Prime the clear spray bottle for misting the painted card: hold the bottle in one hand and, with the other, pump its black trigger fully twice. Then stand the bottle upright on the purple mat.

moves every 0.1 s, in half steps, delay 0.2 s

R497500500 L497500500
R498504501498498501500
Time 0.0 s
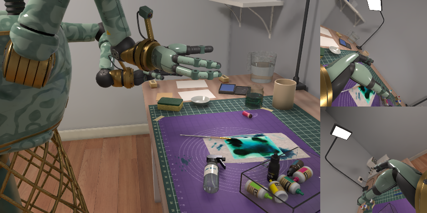C524 R519534378600502496496512401081t513490603i518589604m503590605e459484390 L502565456582496442442492419081t513510603i518411604m503411605e446540506

R502508506494496505500
R506518513488494510500
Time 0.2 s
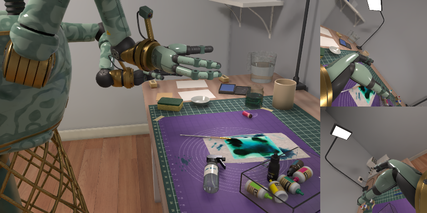C524 R519534378600502496496512401081t513490603i518589604m503590605e459484390 L502565456582496442442492419081t513510603i518411604m503411605e446540506

R509530521480490517500
R510538525475488520500
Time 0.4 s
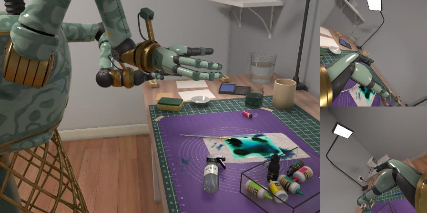C524 R519535379600505498498508400081t513490603i518589604m503590605e460485391 L502565456582496442442492419081t513510603i518411604m503411605e446540506

R512542527475486523500
R510542528474486525500
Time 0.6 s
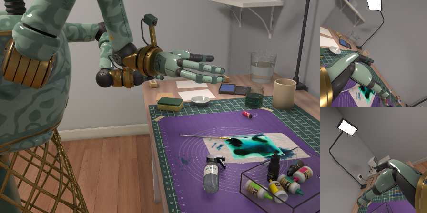C524 R521539382599511501501500400081t513490603i518589604m503590605e462486393 L502565456582496442442492419081t513510603i518411604m503411605e446540506

R507540528472486523500
R507540528475486523500
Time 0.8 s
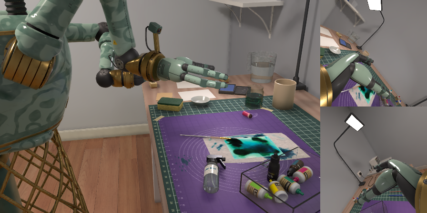C524 R522545385598521505507491401081t513490603i518589604m503590605e464489396 L502565456582496442442492419081t513510603i518411604m503411605e446540506

R507542528475486523500
R506542529474484525500
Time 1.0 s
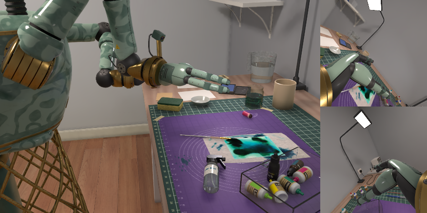C524 R523549388595530507513481403081t513490603i518589604m503590605e466491399 L502565456582496442442492419081t513510603i518411604m503411605e446540506

R505540527474484525500
R503540526472486523500
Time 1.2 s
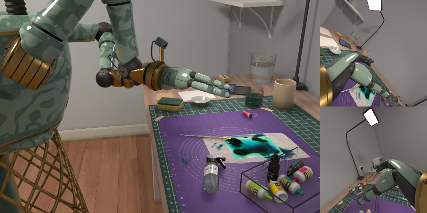C524 R524554391592539509520474406081t513490603i518589604m503590605e467494402 L502565456582496442442492419081t513510603i518411604m503411605e446540506

R502542524474486522500
R501542526475486523500e520522502
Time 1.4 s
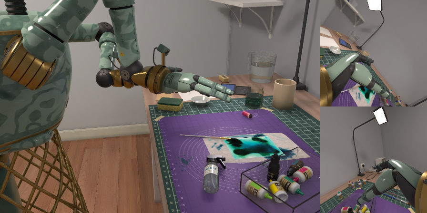C524 R525559394587548509528466410081t513490603i518589604m503590605e468496404 L502565456582496442442492419081t513510603i518411604m503411605e446540506

R501540526474486525500e520520496
R499540521474486525500
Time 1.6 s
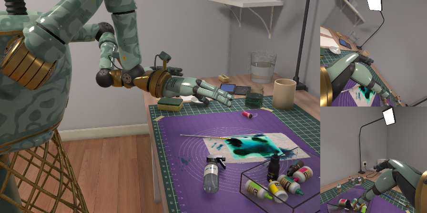C524 R525564397582556509536460416081t513490603i518589604m503590605e469498406 L502565456582496442442492419081t513510603i518411604m503411605e446540506

R499542521475486523500t500501500i500499500m500499500
R497542521475486523500t500509501i500491501m500491500e514522507
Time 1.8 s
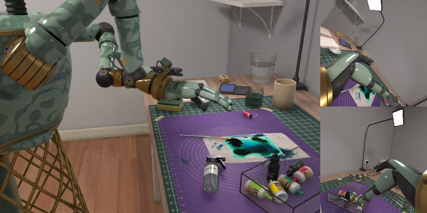C524 R525569400576565506544456422081t513490603i518589604m503590605e471500406 L502565456582496442442492419081t513510603i518411604m503411605e446540506

R497542521475484523500t500511501i500487501m500488500e517522502
R497542518474484525500t500508501i500492501m500488500e520524496
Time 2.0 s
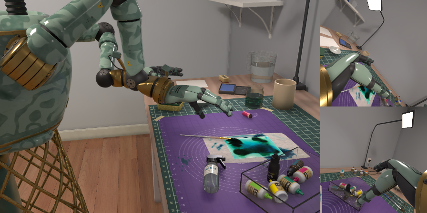C524 R525574403570571504552453429081t513491604i518588605m503589605e472502408 L502565456582496442442492419081t513510603i518411604m503411605e446540506

R496542517472486523500t500505500i500495500m500495500e517526499
R493542514474486522500t500501500i500500499m500501500
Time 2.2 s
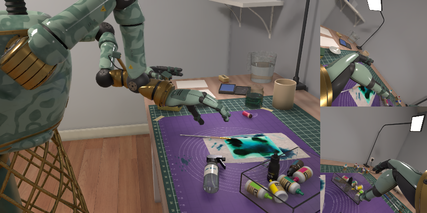C524 R525577404565576501558451435072t513497604i518581605m503582605e474505408 L502565456582496442442492419081t513510603i518411604m503411605e446540506

R493542514475486523500t500511501i500494500m500498500
R493542511474486525500t500503500i500498500e516526497
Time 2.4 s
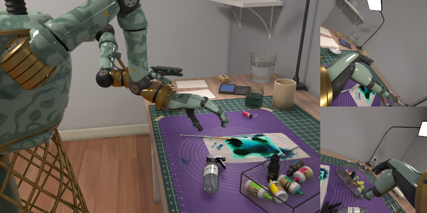C524 R524583407556583495568451445064t513501605i518577606m503577605e475507408 L502565456582496442442492419081t513510603i518411604m503411605e446540506

R492544509474486525500t500511500i500493501m500495500e519530495
R492544506475486523500t500497499i500501500m500499500
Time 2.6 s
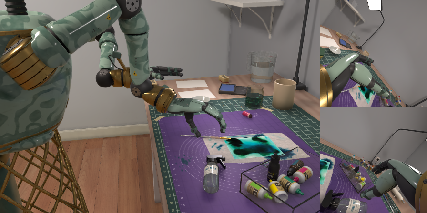C524 R524588408549587489575452454059t513504605i518575605m503577605e476510409 L502565456582496442442492419081t513510603i518411604m503411605e446540506

R491544505475486523500t500497500
R490540503475486520500
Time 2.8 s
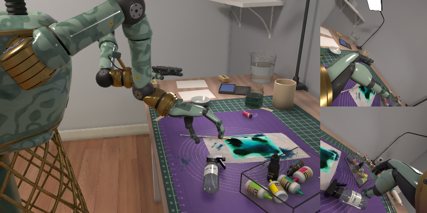C524 R523593409541589483581455463052t513508605i518572606m503574605e478513409 L502565456582496442442492419081t513510603i518411604m503411605e446540506

R491536502478488518500t500498500e508528504
R493528501484490516500e512522493
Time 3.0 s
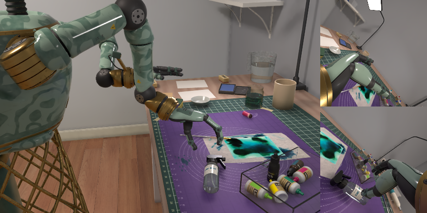C524 R522598409534591476587459471057t513505605i518574606m503575605e478516410 L502565456582496442442492419081t513510603i518411604m503411605e446540506

R493518498491494510500e512518490
R496510498494498505500e508512494
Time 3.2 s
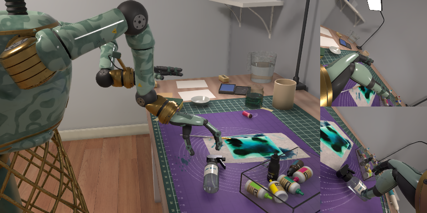C524 R521602409530591470590463478058t513504605i518575605m503575605e479518411 L502565456582496442442492419081t513510603i518411604m503411605e446540506

hold
hold
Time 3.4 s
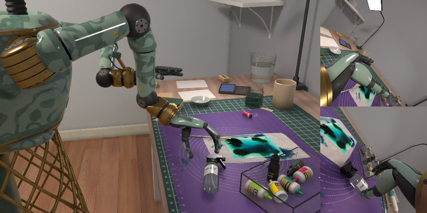C524 R521603409528591468592465481058t513504605i518575605m503575605e480520410 L502565456582496442442492419081t513510603i518411604m503411605e446540506

hold
hold
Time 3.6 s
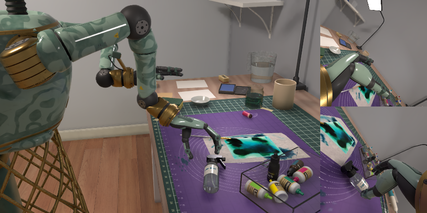C524 R521604409527590467592466481058t513504605i518575605m503575605e480521410 L502565456582496442442492419081t513510603i518411604m503411605e446540506

R497498497
R496498495
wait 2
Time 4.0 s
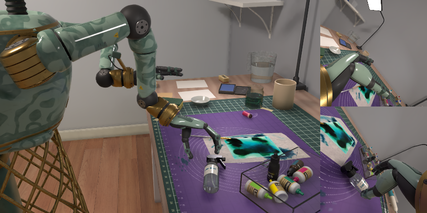C524 R521604409527591467592466481058t513504605i518575605m503575605e480520409 L502565456582496442442492419081t513510603i518411604m503411605e446540506

R499502498i500499500m500499500
R506516495t500504500i500495500m500495500
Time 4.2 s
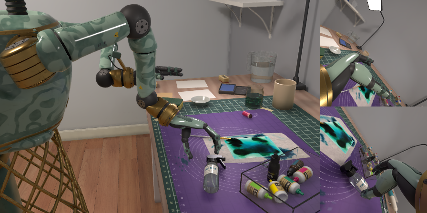C524 R520604409527590467592466481058t513504605i518575605m503575605e480520409 L502565456582496442442492419081t513510603i518411604m503411605e446540506

R514532488
R519546482t500504500i500496500m500495500
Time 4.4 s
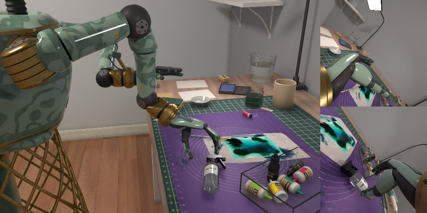C524 R521604409527590467592466481058t513504605i518574605m503575605e480520409 L502565456582496442442492419081t513510603i518411604m503411605e446540506

R519554479t500507500i500494500m500493500
R513544484t500511500i500488500m500488500
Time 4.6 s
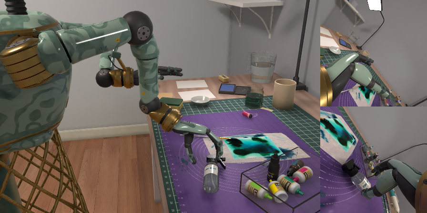C524 R523608408527590467592466481051t513507605i518570605m504571605e481524409 L502565456582496442442492419081t513510603i518411604m503411605e446540506

R507526489500498500500t500511500i500488500m500488500
R501510494t500510500i500488500m500488500
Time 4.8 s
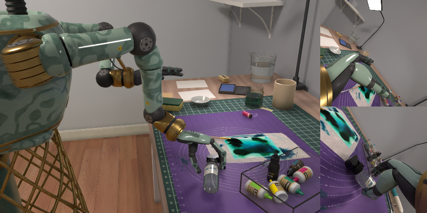C524 R525614405527590467592466481045t513510605i518567605m504567605e483529408 L502565456582496442442492419081t513510603i518411604m503411605e446540506

Rt500502499i500498499m500499499
R497504497t501511498i500494498m500498498
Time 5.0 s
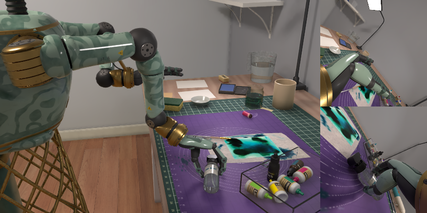C524 R526616405527590467592466482034t513514605i518561606m503561606e483532408 L502565456582496442442492419081t513510603i518411604m503411605e446540506

Rt501519495i499489496m500495497
Rt502520495i499487497m500493498
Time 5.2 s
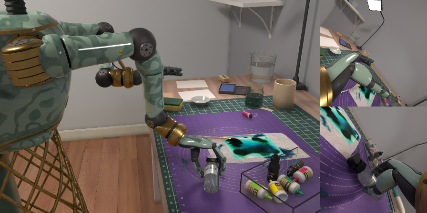C524 R526616405527590467592465482035t513514605i518561606m503561606e483532408 L502565456582496442442492419081t513510603i518411604m503411605e446540506

R497502497t502521495i499486497m500492498
Rt502520495
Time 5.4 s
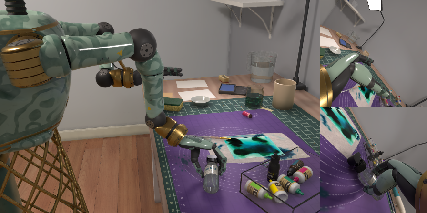C524 R526616405527590467592466482033t513516604i518561605m503561605e483533408 L502565456582496442442492419081t513510603i518411604m503411605e446540506

hold
hold
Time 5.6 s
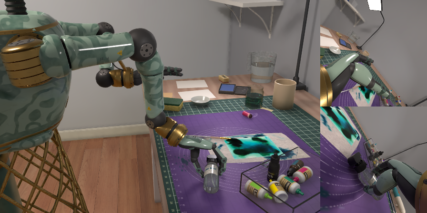C524 R526616405527590467592466482033t513516604i517561605m503561605e483533408 L502565456582496442442492419081t513510603i518411604m503411605e446540506

R497494497507500499500 L500500497501502502500
R497486500516498500500 L503504497503506500500
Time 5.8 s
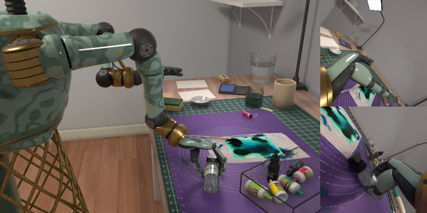C524 R526616405527590467592466482033t513516604i517561605m503561605e483533408 L502565456582496442442492419081t513510603i518411604m503411605e446540506

R495474504524496501500 L504508499506510501500
R492464506531494500500 L506510501508514504500
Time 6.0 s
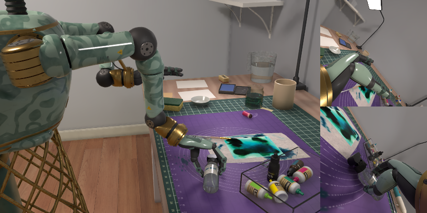C524 R525616405527591470592466481033t513516604i517561605m503561605e483532407 L502565456581497441441492420081t513510603i518411604m503411605e445540506

R491462510536492499500 L506510501507518505500
R489466515536492499500 L506510501507518505500
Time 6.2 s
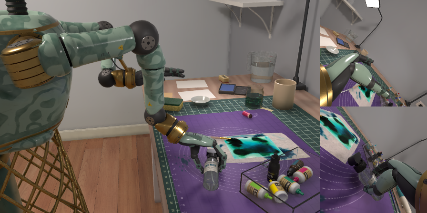C524 R525613406527594480593469479032t513516604i517561605m503561605e484528405 L503566456578499438438493422081t513510603i518411604m503411605e445539507

R490470519537494501500 L508512504509518505500
R489474522537494501500 L510514502509518505500
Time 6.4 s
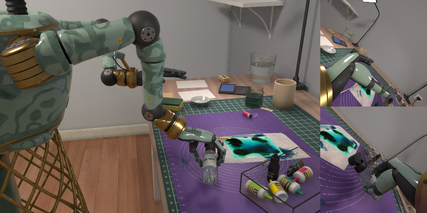C524 R525610407528595491593470479032t513516604i517561605m503561605e485523401 L504567455575501434434494425081t513510603i518411604m503411605e444538508

R489480522536492499500 L510512502509518505500
R488482523536492499500 L510512502508518504500
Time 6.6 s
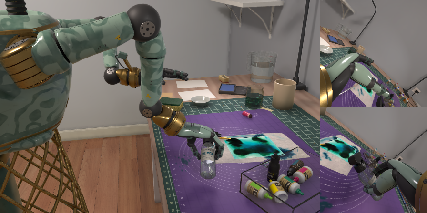C524 R524606411528596508594474476032t513516604i517561605m503561605e486519396 L505569456569505428428495431081t513510603i518411604m503411605e443536509

R488484526537492501500t500520495 L508512501508518504500
R487486529537494501500 L508512501509518505500t500496501i500504501m500504500
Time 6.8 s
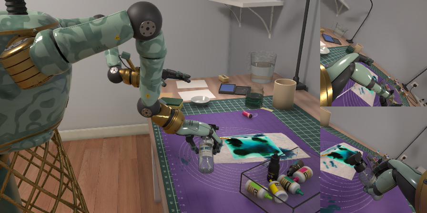C524 R523604413528594518594476476032t513516604i517561605m503561605e486518392 L506570456565508424424496435081t513510603i518411604m503411605e442534510

R486488530536494499500 L510512502508518504500t500488501i500512501m500512500
R486490530536492499500 L510512502507516505500t500489501i500513501m500512500
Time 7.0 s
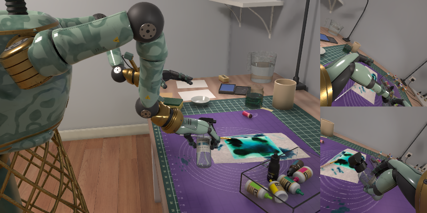C524 R522602416527591532595480476032t513516604i517561605m503561605e487518387 L507572456559511420420497440081t513510603i518411604m503411605e441533511

R487492531537492501500 L508512501508516506500t500495500i500504500m500506500
R486494533537492501500 L507512499509518505500t500496500i500503500m500504500
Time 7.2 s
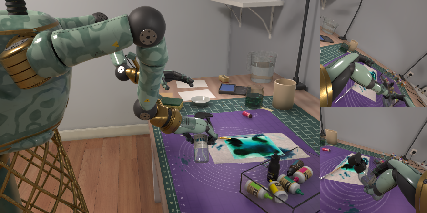C524 R520600421526584548596484476032t512516604i517561605m503561605e488519383 L509574456552515416415497447072t513503605i518419606m503418605e441533511

R486494533536492499500 L509512498508518504500t500496500i500502500m500502500
R486496533536492499500 L509510498508518504500t500486500i500509500m500505500
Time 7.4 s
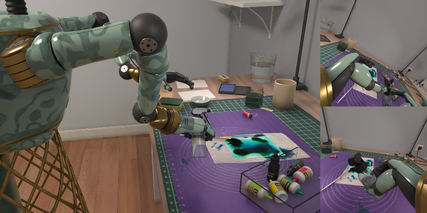C524 R519599425525576560596487476032t512516604i517561605m503561605e488522380 L510575456546519413412497453065t513500605i518422606m503422605e441532511

R487496531537494501500 L509510498508518504500t500497500i500501500m500501500
R486498530537494501500 L509512498508518504500t500502500
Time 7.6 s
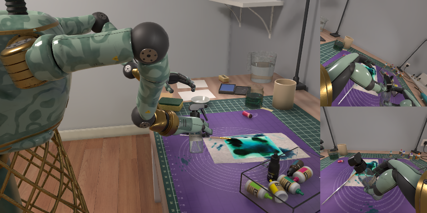C524 R518599429523568570597490478032t512516604i517561605m503561605e489526377 L511577456540523411409497459061t513497605i518424606m503423605e441532511

R486498530536492499500 L507512496508518504500m500499500
R489498530536492499500 L506512495509518505500
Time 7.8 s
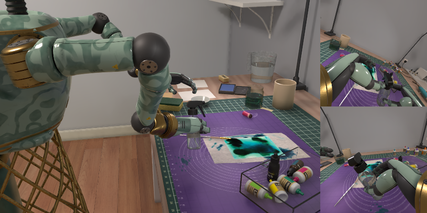C524 R516598433521557579597493479032t512516604i517561605m503561605e489530376 L512578456533526409406497465053t513492605i518427606m504425605e441533511

R487498529534492500500 L506508492508516504500
R488498523531494500500 L505508493505512503500
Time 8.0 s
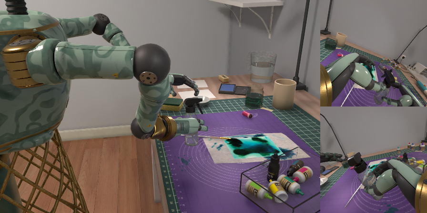C524 R515598437519546587598495481032t512516604i517561605m503561605e489535375 L513580455526529408404496472059t513496605i518425606m503424605e442534510

R490498516524496501500 L501506494504510502500
R493498511516496500500 L499502496504506502500
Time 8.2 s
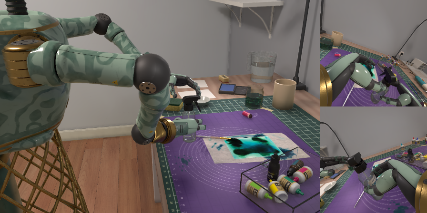C524 R514597440516535592599498483032t512516604i517561605m503561605e489539375 L514581455520532408403496477059t513497605i518425606m503424605e443533509

L497500497501502502500
hold
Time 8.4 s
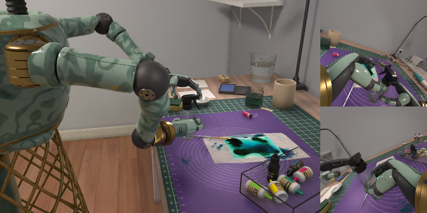C524 R513597442515527595599500484032t512516604i517561605m503561605e489542375 L514582454517534407402495480059t513497605i518425606m503424605e445533507

R497500500500500500500
hold
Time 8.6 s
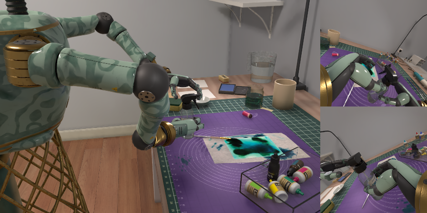C524 R513597442515525596599499485032t512516604i517561605m503561605e489543375 L514582454516534407402495481059t513497605i518425606m503424605e445532506

R497498500
hold
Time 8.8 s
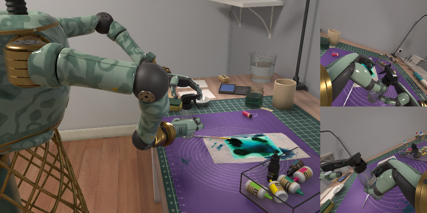C524 R513597442514525596599500485032t512516604i517561605m503561605e489543375 L514582454516534407402495481059t513497605i518425606m503424605e445532506

L493500498
L492498496
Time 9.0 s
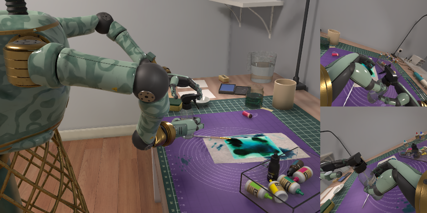C524 R513597442514525596599500485032t512516604i517561605m503561605e489543375 L514582454516534407402495481059t513497605i518425606m503424605e445532506

hold
Rt503520495
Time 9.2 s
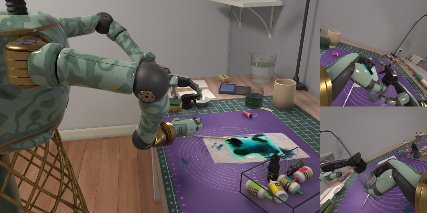C524 R513597442514525596599500485032t512516604i517561605m503561605e489543375 L514582454516534407402495481059t513497605i518425606m503424605e445532507

hold
hold
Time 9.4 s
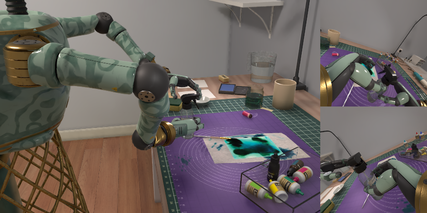C524 R513597442514525596599500485032t512516604i517561605m503561605e489543375 L514581454516534407402495481059t513497605i518425606m503424605e445532507

L497504487502500499500e505514496
L498508473503498497500
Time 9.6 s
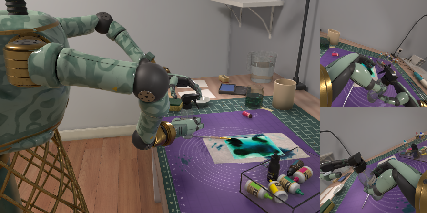C524 R513597442514525596599500485033t512515604i517561605m503561605e489543375 L514581454516534407402495481059t513497605i518425606m503424605e445532507

L501514463505498496500
L501514460t500497500i500502500m500503500
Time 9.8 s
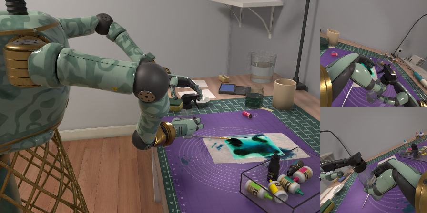C524 R513597442514525596599500485033t513515604i517561605m503561605e489543375 L514582452517535408402495480059t513497605i518425606m503424605e445533507

L500510466502498499500t500493500i500504500
L499508477502498499500t500498500i500502500m500503500
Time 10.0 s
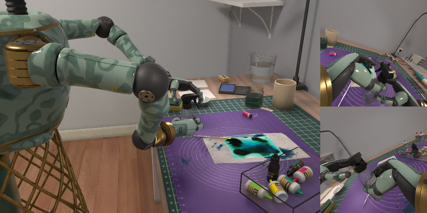C524 R513597442515525596599500485033t513515604i517561605m503561605e489543375 L515584448518536408402497480059t513497605i518425606m503424605e446536506

L495504488t500492500i500509500m500510500
L492500496t500490500i500511500m500512500
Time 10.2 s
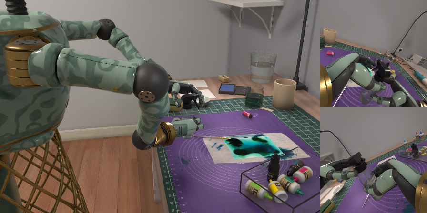C524 R513597442515525596599500485033t513515604i517561605m503561605e489543375 L515585446518536409402497479055t513494605i518427606m504426605e447537504

L490498498t500490500i500511500m500506500
L490498498t500502500i500513500m500498500
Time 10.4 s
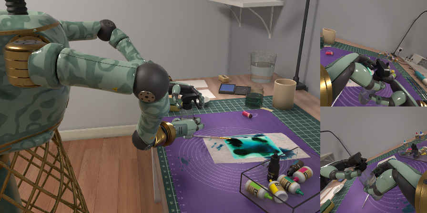C524 R513597442514525596599500485033t512515604i517560605m503561605e489543375 L515585444519536409402498479048t513491605i518431606m504430606e448538504

L490498498t500496499i500505499m500504499
Lt501481496i499513496m500510497
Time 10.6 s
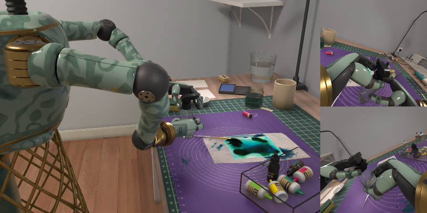C524 R513597442514525596599500485033t512515604i517560605m503560605e489543375 L515585444519537409402498479042t513489605i518436606m504431606e448538504

Lt504467491i499519493m500514496
L493500498t504465489i499522493m500514497
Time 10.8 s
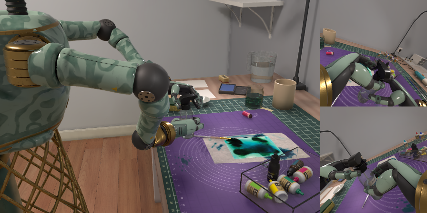C524 R513597442514525596599499485033t511514604i517559605m503560605e489543375 L515585444519536409402498479043t512490605i518438606m504431606e447538504

R497500500 Lt504465488i499523492m500513497
Li499524492
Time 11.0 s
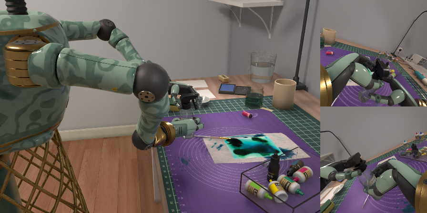C524 R513596442515525596599499485033t512515604i517559605m503560605e489543375 L514585444519537409402498479035t513485604i518440605m503436604e447538504

Lt502468489m501511497
Lt501475492i500520494m501508498
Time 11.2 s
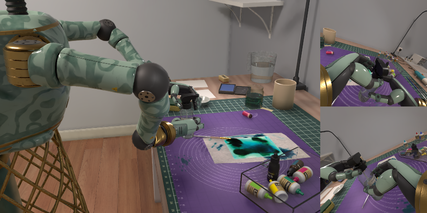C524 R513597442515525596599499485033t512515604i517560605m503560605e489543375 L514585444519537409402497479032t514484604i517440605m503437605e447538504

Lt501477494i501518495m501507499
hold
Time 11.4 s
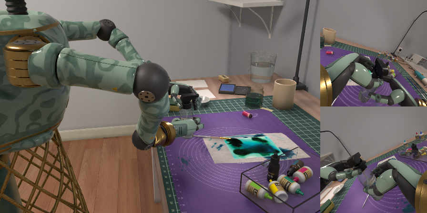C524 R513597442515525596599499485033t512515604i517560605m503560605e489543375 L514585444519536409402498479032t513484604i516440605m503437605e447538504

Lt501473492i500520494m501508498
Lt501470490i499522493m501510497
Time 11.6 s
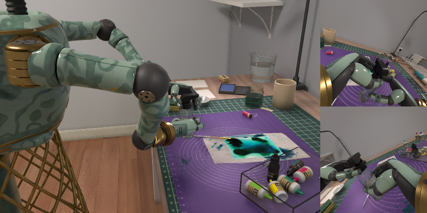C524 R513597442515525596599499485033t512515604i517560605m503560605e489543375 L514585444519537409402497479033t513484604i518440605m503437605e447538504

Lt502467488i499524492m500511497
L493496498
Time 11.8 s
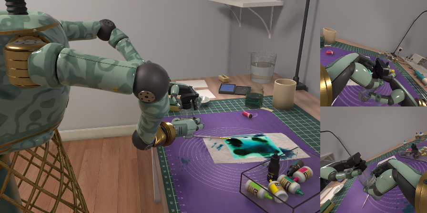C524 R513597442515525596599499485033t512515604i517560605m503560605e489543375 L514585444519537409402497479033t513484604i518440605m503437605e447538504

hold
hold
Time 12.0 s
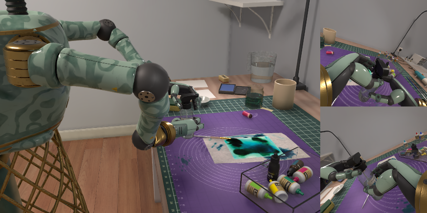C524 R513597442515525596599499485033t512515604i517559605m503560605e489543375 L514585444519537409402497479032t513484604i519441605m503438605e447538504

L496496498t501474493i498518495m501508498
L499496498t500491499i499506499m500503500
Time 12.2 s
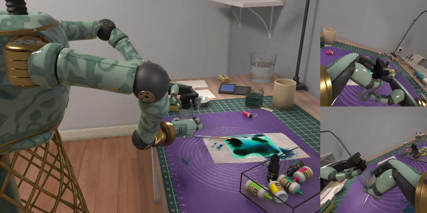C524 R513597442515525596599499485033t512514604i517559605m503560605e489543375 L514585444519537409402497479032t513484604i520441605m503438605e447537504

L500496500t500501500i500499500m500499500
L500498500t500499500i501500500
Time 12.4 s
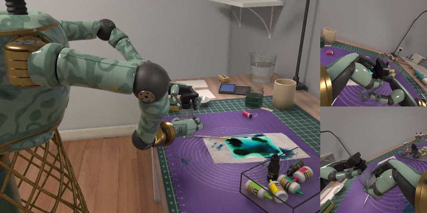C524 R513596442515525596599499485033t513515604i517560605m503560605e489543375 L514585444519537409402497479033t513485604i519441606m503437605e447537504

Lt501498499i501500499m500501499
Lt501499499i500499499m500501499
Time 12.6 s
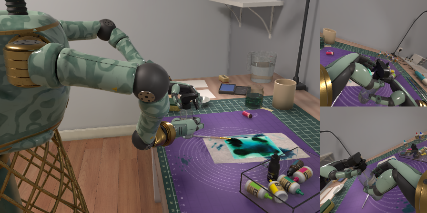C524 R513597442515525596599499485033t513514604i517559605m503560605e489543375 L515585445519536409402498479040t513489605i519439606m503433606e447537504

Lt501504499i500492499m500496499
Lt500506500i499488500m500493499
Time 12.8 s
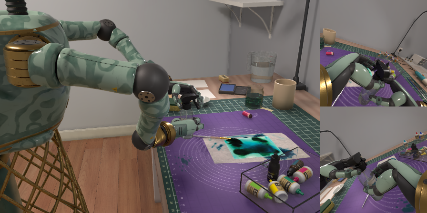C524 R513597442515525596599500485033t513514604i517559605m503560605e489543375 L515585445519536409402498479042t513490604i520438605m503432606e448538504

Li498490500m500493499
Lt500502500i498496500m500496499
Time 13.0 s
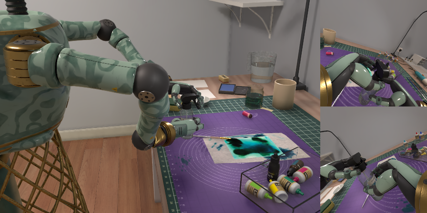C524 R513597442515525596599500485033t513515604i517560605m503560605e489543375 L515585445519536409402498479047t513491604i520434605m503430605e448538504

L496498498t500499500m500502500
Lt500494500i500505500m500504500
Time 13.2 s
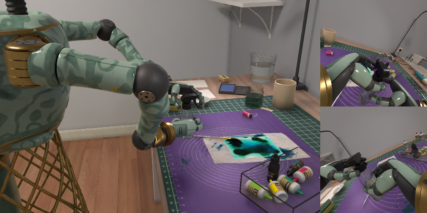C524 R513597442515525596599500485033t513515604i517560605m503560605e489543375 L515585445519536409402498479055t513494604i519428605m503426605e448538504

L493498498t500486500i500513500m500512500
Rt501522495m501495499 L490498498m500512500
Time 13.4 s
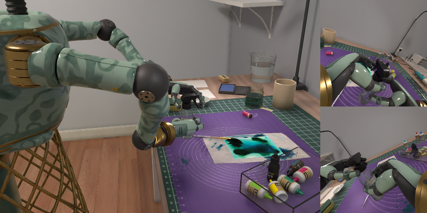C524 R513597442515525596599500485033t513515604i517560605m503560605e489543375 L515585445519537409402498479055t513494604i518427605m503426605e448538504

Lt500493500i500512500m500505500
L492498499i500502500m500501500
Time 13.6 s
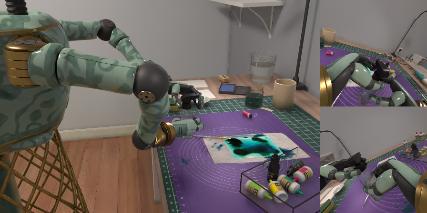C524 R513597442514525596599500485033t513514604i517560605m503560605e489543375 L515585445519536409402498479043t513488604i518435605m503430605e448538504

L490498498t502481497i499509498m501505499
Lt503468491i499517495m501510498
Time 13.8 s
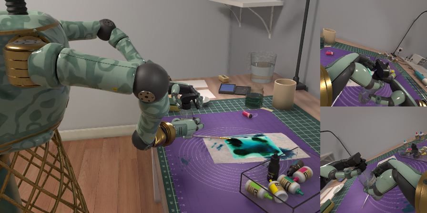C524 R513597442514525596599500485033t512515604i517560605m504560605e489543375 L515585445519537409402498479041t512488605i518437606m503431605e447537504

Lt504466489i499522494m500513497
Lt504466488i499524493m500514497
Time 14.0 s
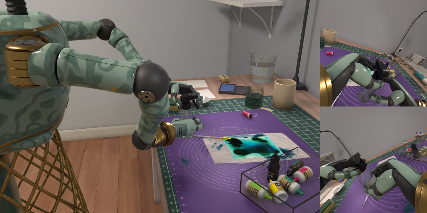C524 R513597442515525596599500485033t512515604i517560605m504560605e489543375 L514585445519537409402498479039t512486605i518437605m503431605e447537504

Li499525492m500513497
Li499525492
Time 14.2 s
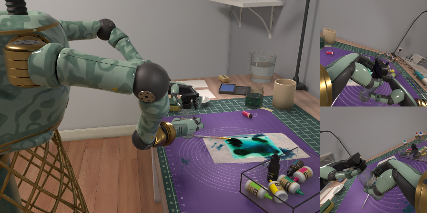C524 R514597442515525596599500485033t512515604i517560605m504561605e489543375 L514585444519537409402498479033t513482604i518438605m503435605e447537504

L493498498t502470490i500522493m501509498
Lt501477493i500517495m501506498
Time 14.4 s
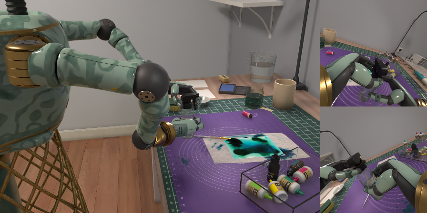C524 R513597442515525596599500485033t512515604i517560605m504561605e489543375 L514585444519537409402497479032t513482604i517439605m503436605e447537504

hold
Lt501475492i499518495m501507498
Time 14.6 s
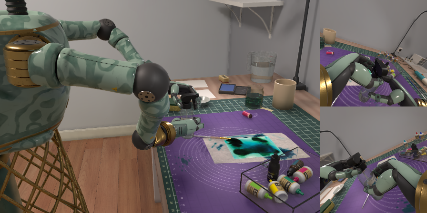C524 R513597442515525596599500485033t512515604i517560605m504561605e489543375 L514585444519537409402498479032t513483604i517439605m503436605e447537504

Lt502471490i500520494m500508498
L496498498t501480495i500514497m500506499
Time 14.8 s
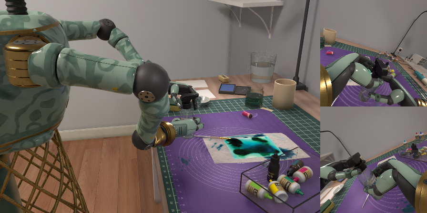C524 R513597442515525596599500485033t512515604i517560605m504561605e489543375 L514585444519537409402498479033t513483604i517439605m503436605e447537504

L497498500t500493499i500505499m500502500
L499498498t500501500i499499500m500499500
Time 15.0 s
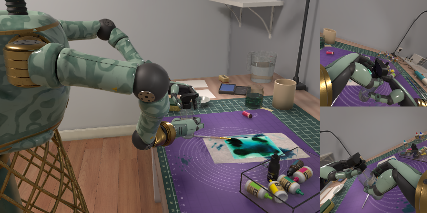C524 R513597442515525596599499485033t512515604i517560605m504561605e489543375 L514585444519537409402498479032t513483604i518439605m503436605e447537504

L499498498t500501500i499498500m500499500
L499498498i499500500
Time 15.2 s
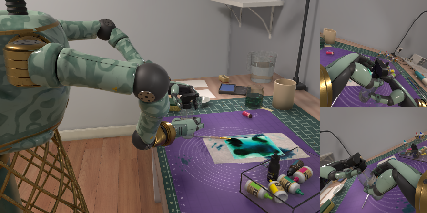C524 R513597442515525596599500485033t512515604i517560605m504561605e489543375 L515585445519536409402498479037t513485605i518438605m503434606e447537504

Lt501498500i500499500m500501500
Rt503521495i500486496m500493498 Lt501504499i500494499m500497499
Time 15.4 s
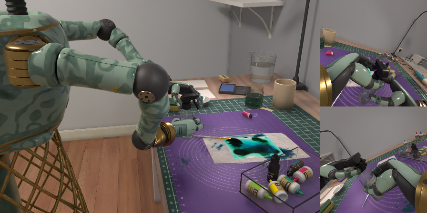C524 R513597442515525596599500485033t512515604i517560605m504561605e489543375 L515585445519536409402498479042t512488605i517436605m503431606e447537504

Lt501507499i501490499m500493499
Li500492500m501493499
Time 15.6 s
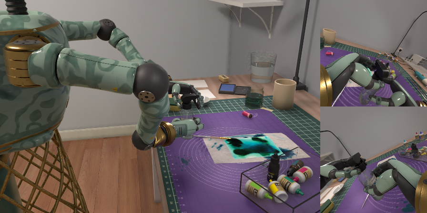C524 R513597442515525596599500485033t512515604i517560605m504561605e489543375 L515585445519537409402498479044t512489605i517435605m503430606e448537504

Lt500503500i500497500m501496500
L494498499t500503500i500497500m500497500
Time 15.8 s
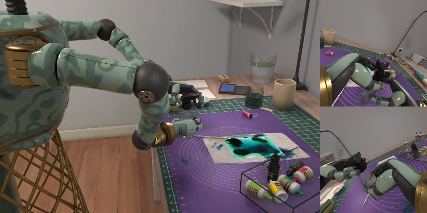C524 R513597442515525596599500485033t512515604i517560605m504560605e489543375 L515585445519537409402498479052t513493604i518429605m503426605e448537504

L494494508t500505500i500495500m500497500
R497500500 L490490519
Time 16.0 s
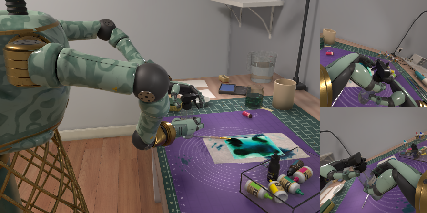C524 R513597442515525596599500485033t513515604i518560605m504560605e489543375 L515585445519537409402498479057t513495604i517427605m504424605e448537504

R497508500 L488478536
R497518503 L484468550
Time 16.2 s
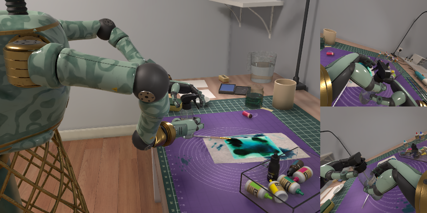C524 R513597442515525596599500485033t513515604i518560605m504560605e489543375 L515584446519537409402498479062t513497604i517424605m504422605e447537504

R497528503500500503500 L482464554i500499500
R498536501 L483462551
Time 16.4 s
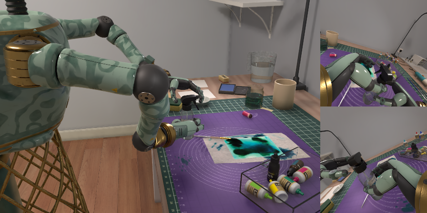C524 R513598442514525596599500485033t513515604i518560605m504560605e488544375 L514582451519537409402498479065t513499604i517422605m504421605e445535507

R497536500500500503500 L488470539
R497530500 L491482523
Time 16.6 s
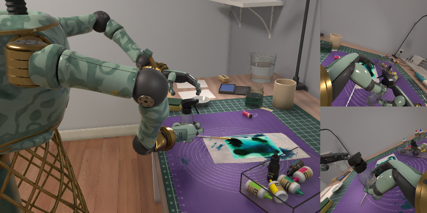C524 R513602442514525596599501485033t513515604i518560605m504560605e488546376 L513578457519537409402498479065t513499604i518422605m504421605e442531510

R499522498498498501500 L494492508
R499512498
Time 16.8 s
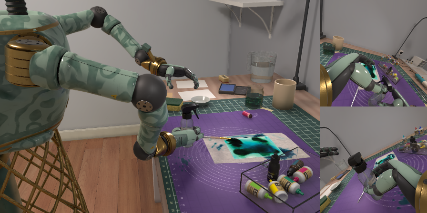C524 R513606442514526596599502485033t513515604i518560605m504560605e487549378 L512575461519537409402498479066t513499604i518421605m504421605e440528511

R499504498
hold
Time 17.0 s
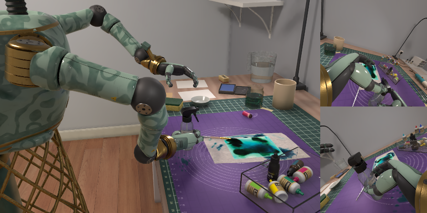C524 R513608442513526596599502486033t513515604i518560605m504560605e487551378 L512574462519536409402498479066t513499604i518421605m504421605e440526512

hold
hold
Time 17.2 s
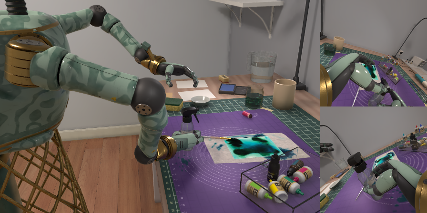C524 R513608442513526596599502486033t513515604i518560605m504560605e487552379 L511574462519536409402498479066t513499604i518421605m504421605e440526512

hold
L500502497
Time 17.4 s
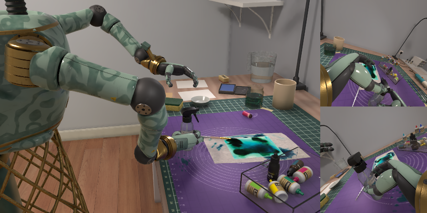C524 R513608442513526596599502486033t513515604i518560605m504560605e487552379 L511574462519536409402498479066t513499604i518421605m504421605e440526512

hold
hold
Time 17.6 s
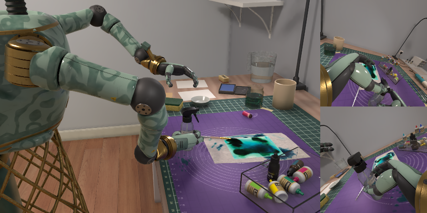C524 R513608442513526596599502486033t513515604i518560605m504560605e487552379 L512574462519536409402498479066t513499604i518421605m504421605e440526512

hold
Rt501511498i500493498m500497499
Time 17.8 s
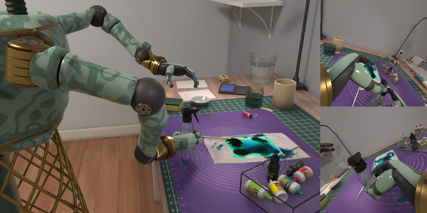C524 R513608442513526596599502486033t513515604i518560605m504560605e487552379 L512575462519536409402498479066t513499604i518421605m504421605e440527511

Rt499500500i500499500m500499500
Rt500498500i500501500m500502500
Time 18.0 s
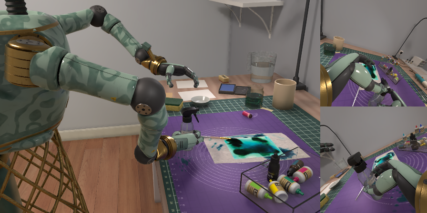C524 R513608442513526596599502486033t513515604i518560605m504560605e487552379 L512575462519536409402498479066t513499604i518421605m504421605e440527511

Rt500498500i500503500m500503500
Rt500497500i500504500m500504500
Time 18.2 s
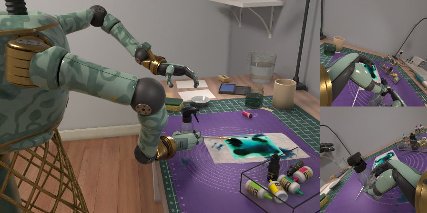C524 R513608442513526596599502486035t513513604i518561605m504561605e487552379 L512575462519536409402498479066t513499604i518421605m504421605e440527511

hold
Rt500499500i500503500m500503500
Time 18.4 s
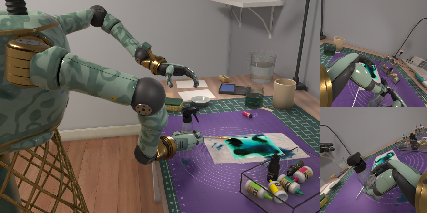C524 R513608442513526596599502486037t513512604i518562605m504562605e487552379 L512575462519536409402498479066t513499604i518421605m504421605e440527511

hold
R498498494t500494500i500509500m500509500
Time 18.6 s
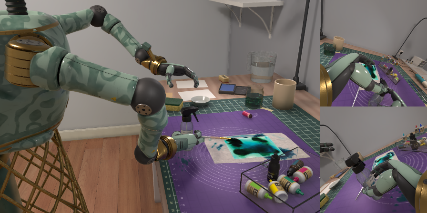C524 R513608442513526596599502486041t513511605i518565605m504565605e487552379 L512575462519536409402498479066t513499604i518421605m504421605e440527511

R496494485t500489500i500513500m500513500
R494484471
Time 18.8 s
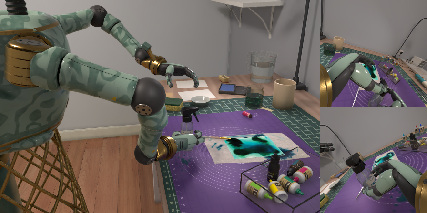C524 R513608442513526596599502486043t513511604i518566605m504566605e487552379 L512575462519536409402498479066t513499604i518421605m504421605e440527511

R493472457500500500500
R491462448
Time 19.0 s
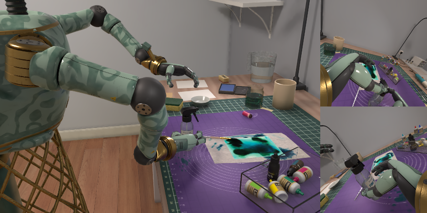C524 R513607440513526596599502486058t513504605i518575606m504575606e487551377 L512575462519536409402498479066t513499604i518421605m504421605e440527511

R491454445
R492460452
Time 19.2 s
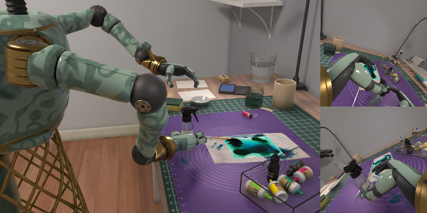C524 R513605436513527596599502486065t513501605i518578605m504578605e487548373 L512575462519536409402498479066t513499604i518421605m504421605e440527511

R495472465
R496484480
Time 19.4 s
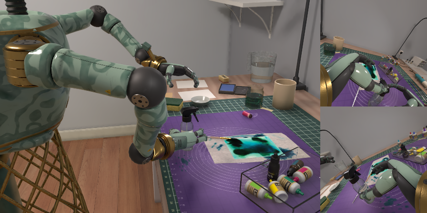C524 R512599429513527595599502486066t513500604i518578605m504579605e487543368 L512575461519536409402498479066t513499604i518421605m504421605e440527511

hold
hold
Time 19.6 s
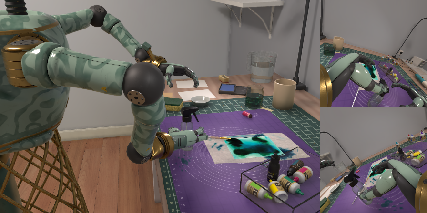C524 R511596426513526596599502486066t513500604i518578605m504579605e487540363 L512575461519536409402498479066t513499604i518421605m504421605e440527511

hold
hold
hold
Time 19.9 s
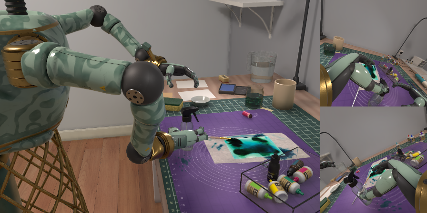C524 R511596425513526596599502486066t513500604i518578605m504579605e486539362 L512575461519537409402498479066t513499604i518421605m504421605e440527511

R496500501
R497500503
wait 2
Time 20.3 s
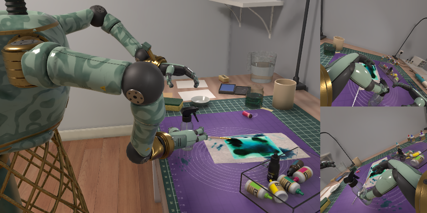C524 R511596426513526596599502486066t513500604i518578605m504579605e486539363 L512575461519537409402498479066t513499604i518421605m504421605e440527511

R497498500
hold
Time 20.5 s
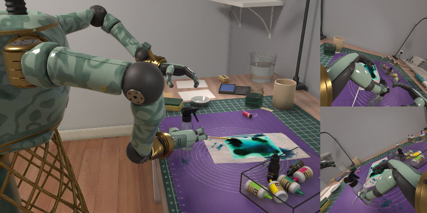C524 R511596426513526596599502486066t513500604i518578605m504579605e486539363 L512575461519537409402498479066t513499604i518421605m504421605e440527511

hold
hold
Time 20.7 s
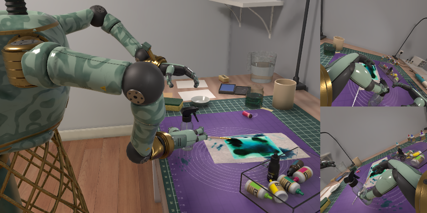C524 R511596426513526596599502486066t513500604i518578605m504579605e486539363 L512575462519537409402498479066t513499604i518421605m504421605e440527511

hold
hold
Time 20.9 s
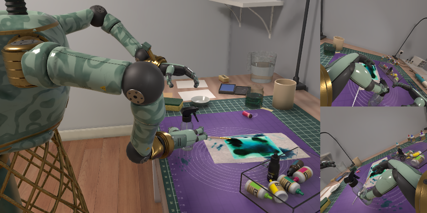C524 R511596426513526596599502486066t513500604i518578605m504579605e486539363 L512575461519537409402498479066t513499604i518421605m504421605e440527511

hold
hold
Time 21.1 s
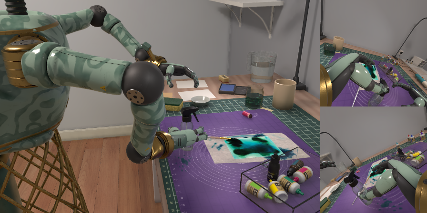C524 R511596426513526596599502486066t513500604i518578605m504579605e486539363 L512575461519537409402498479066t513499604i518421605m504421605e440527511

done
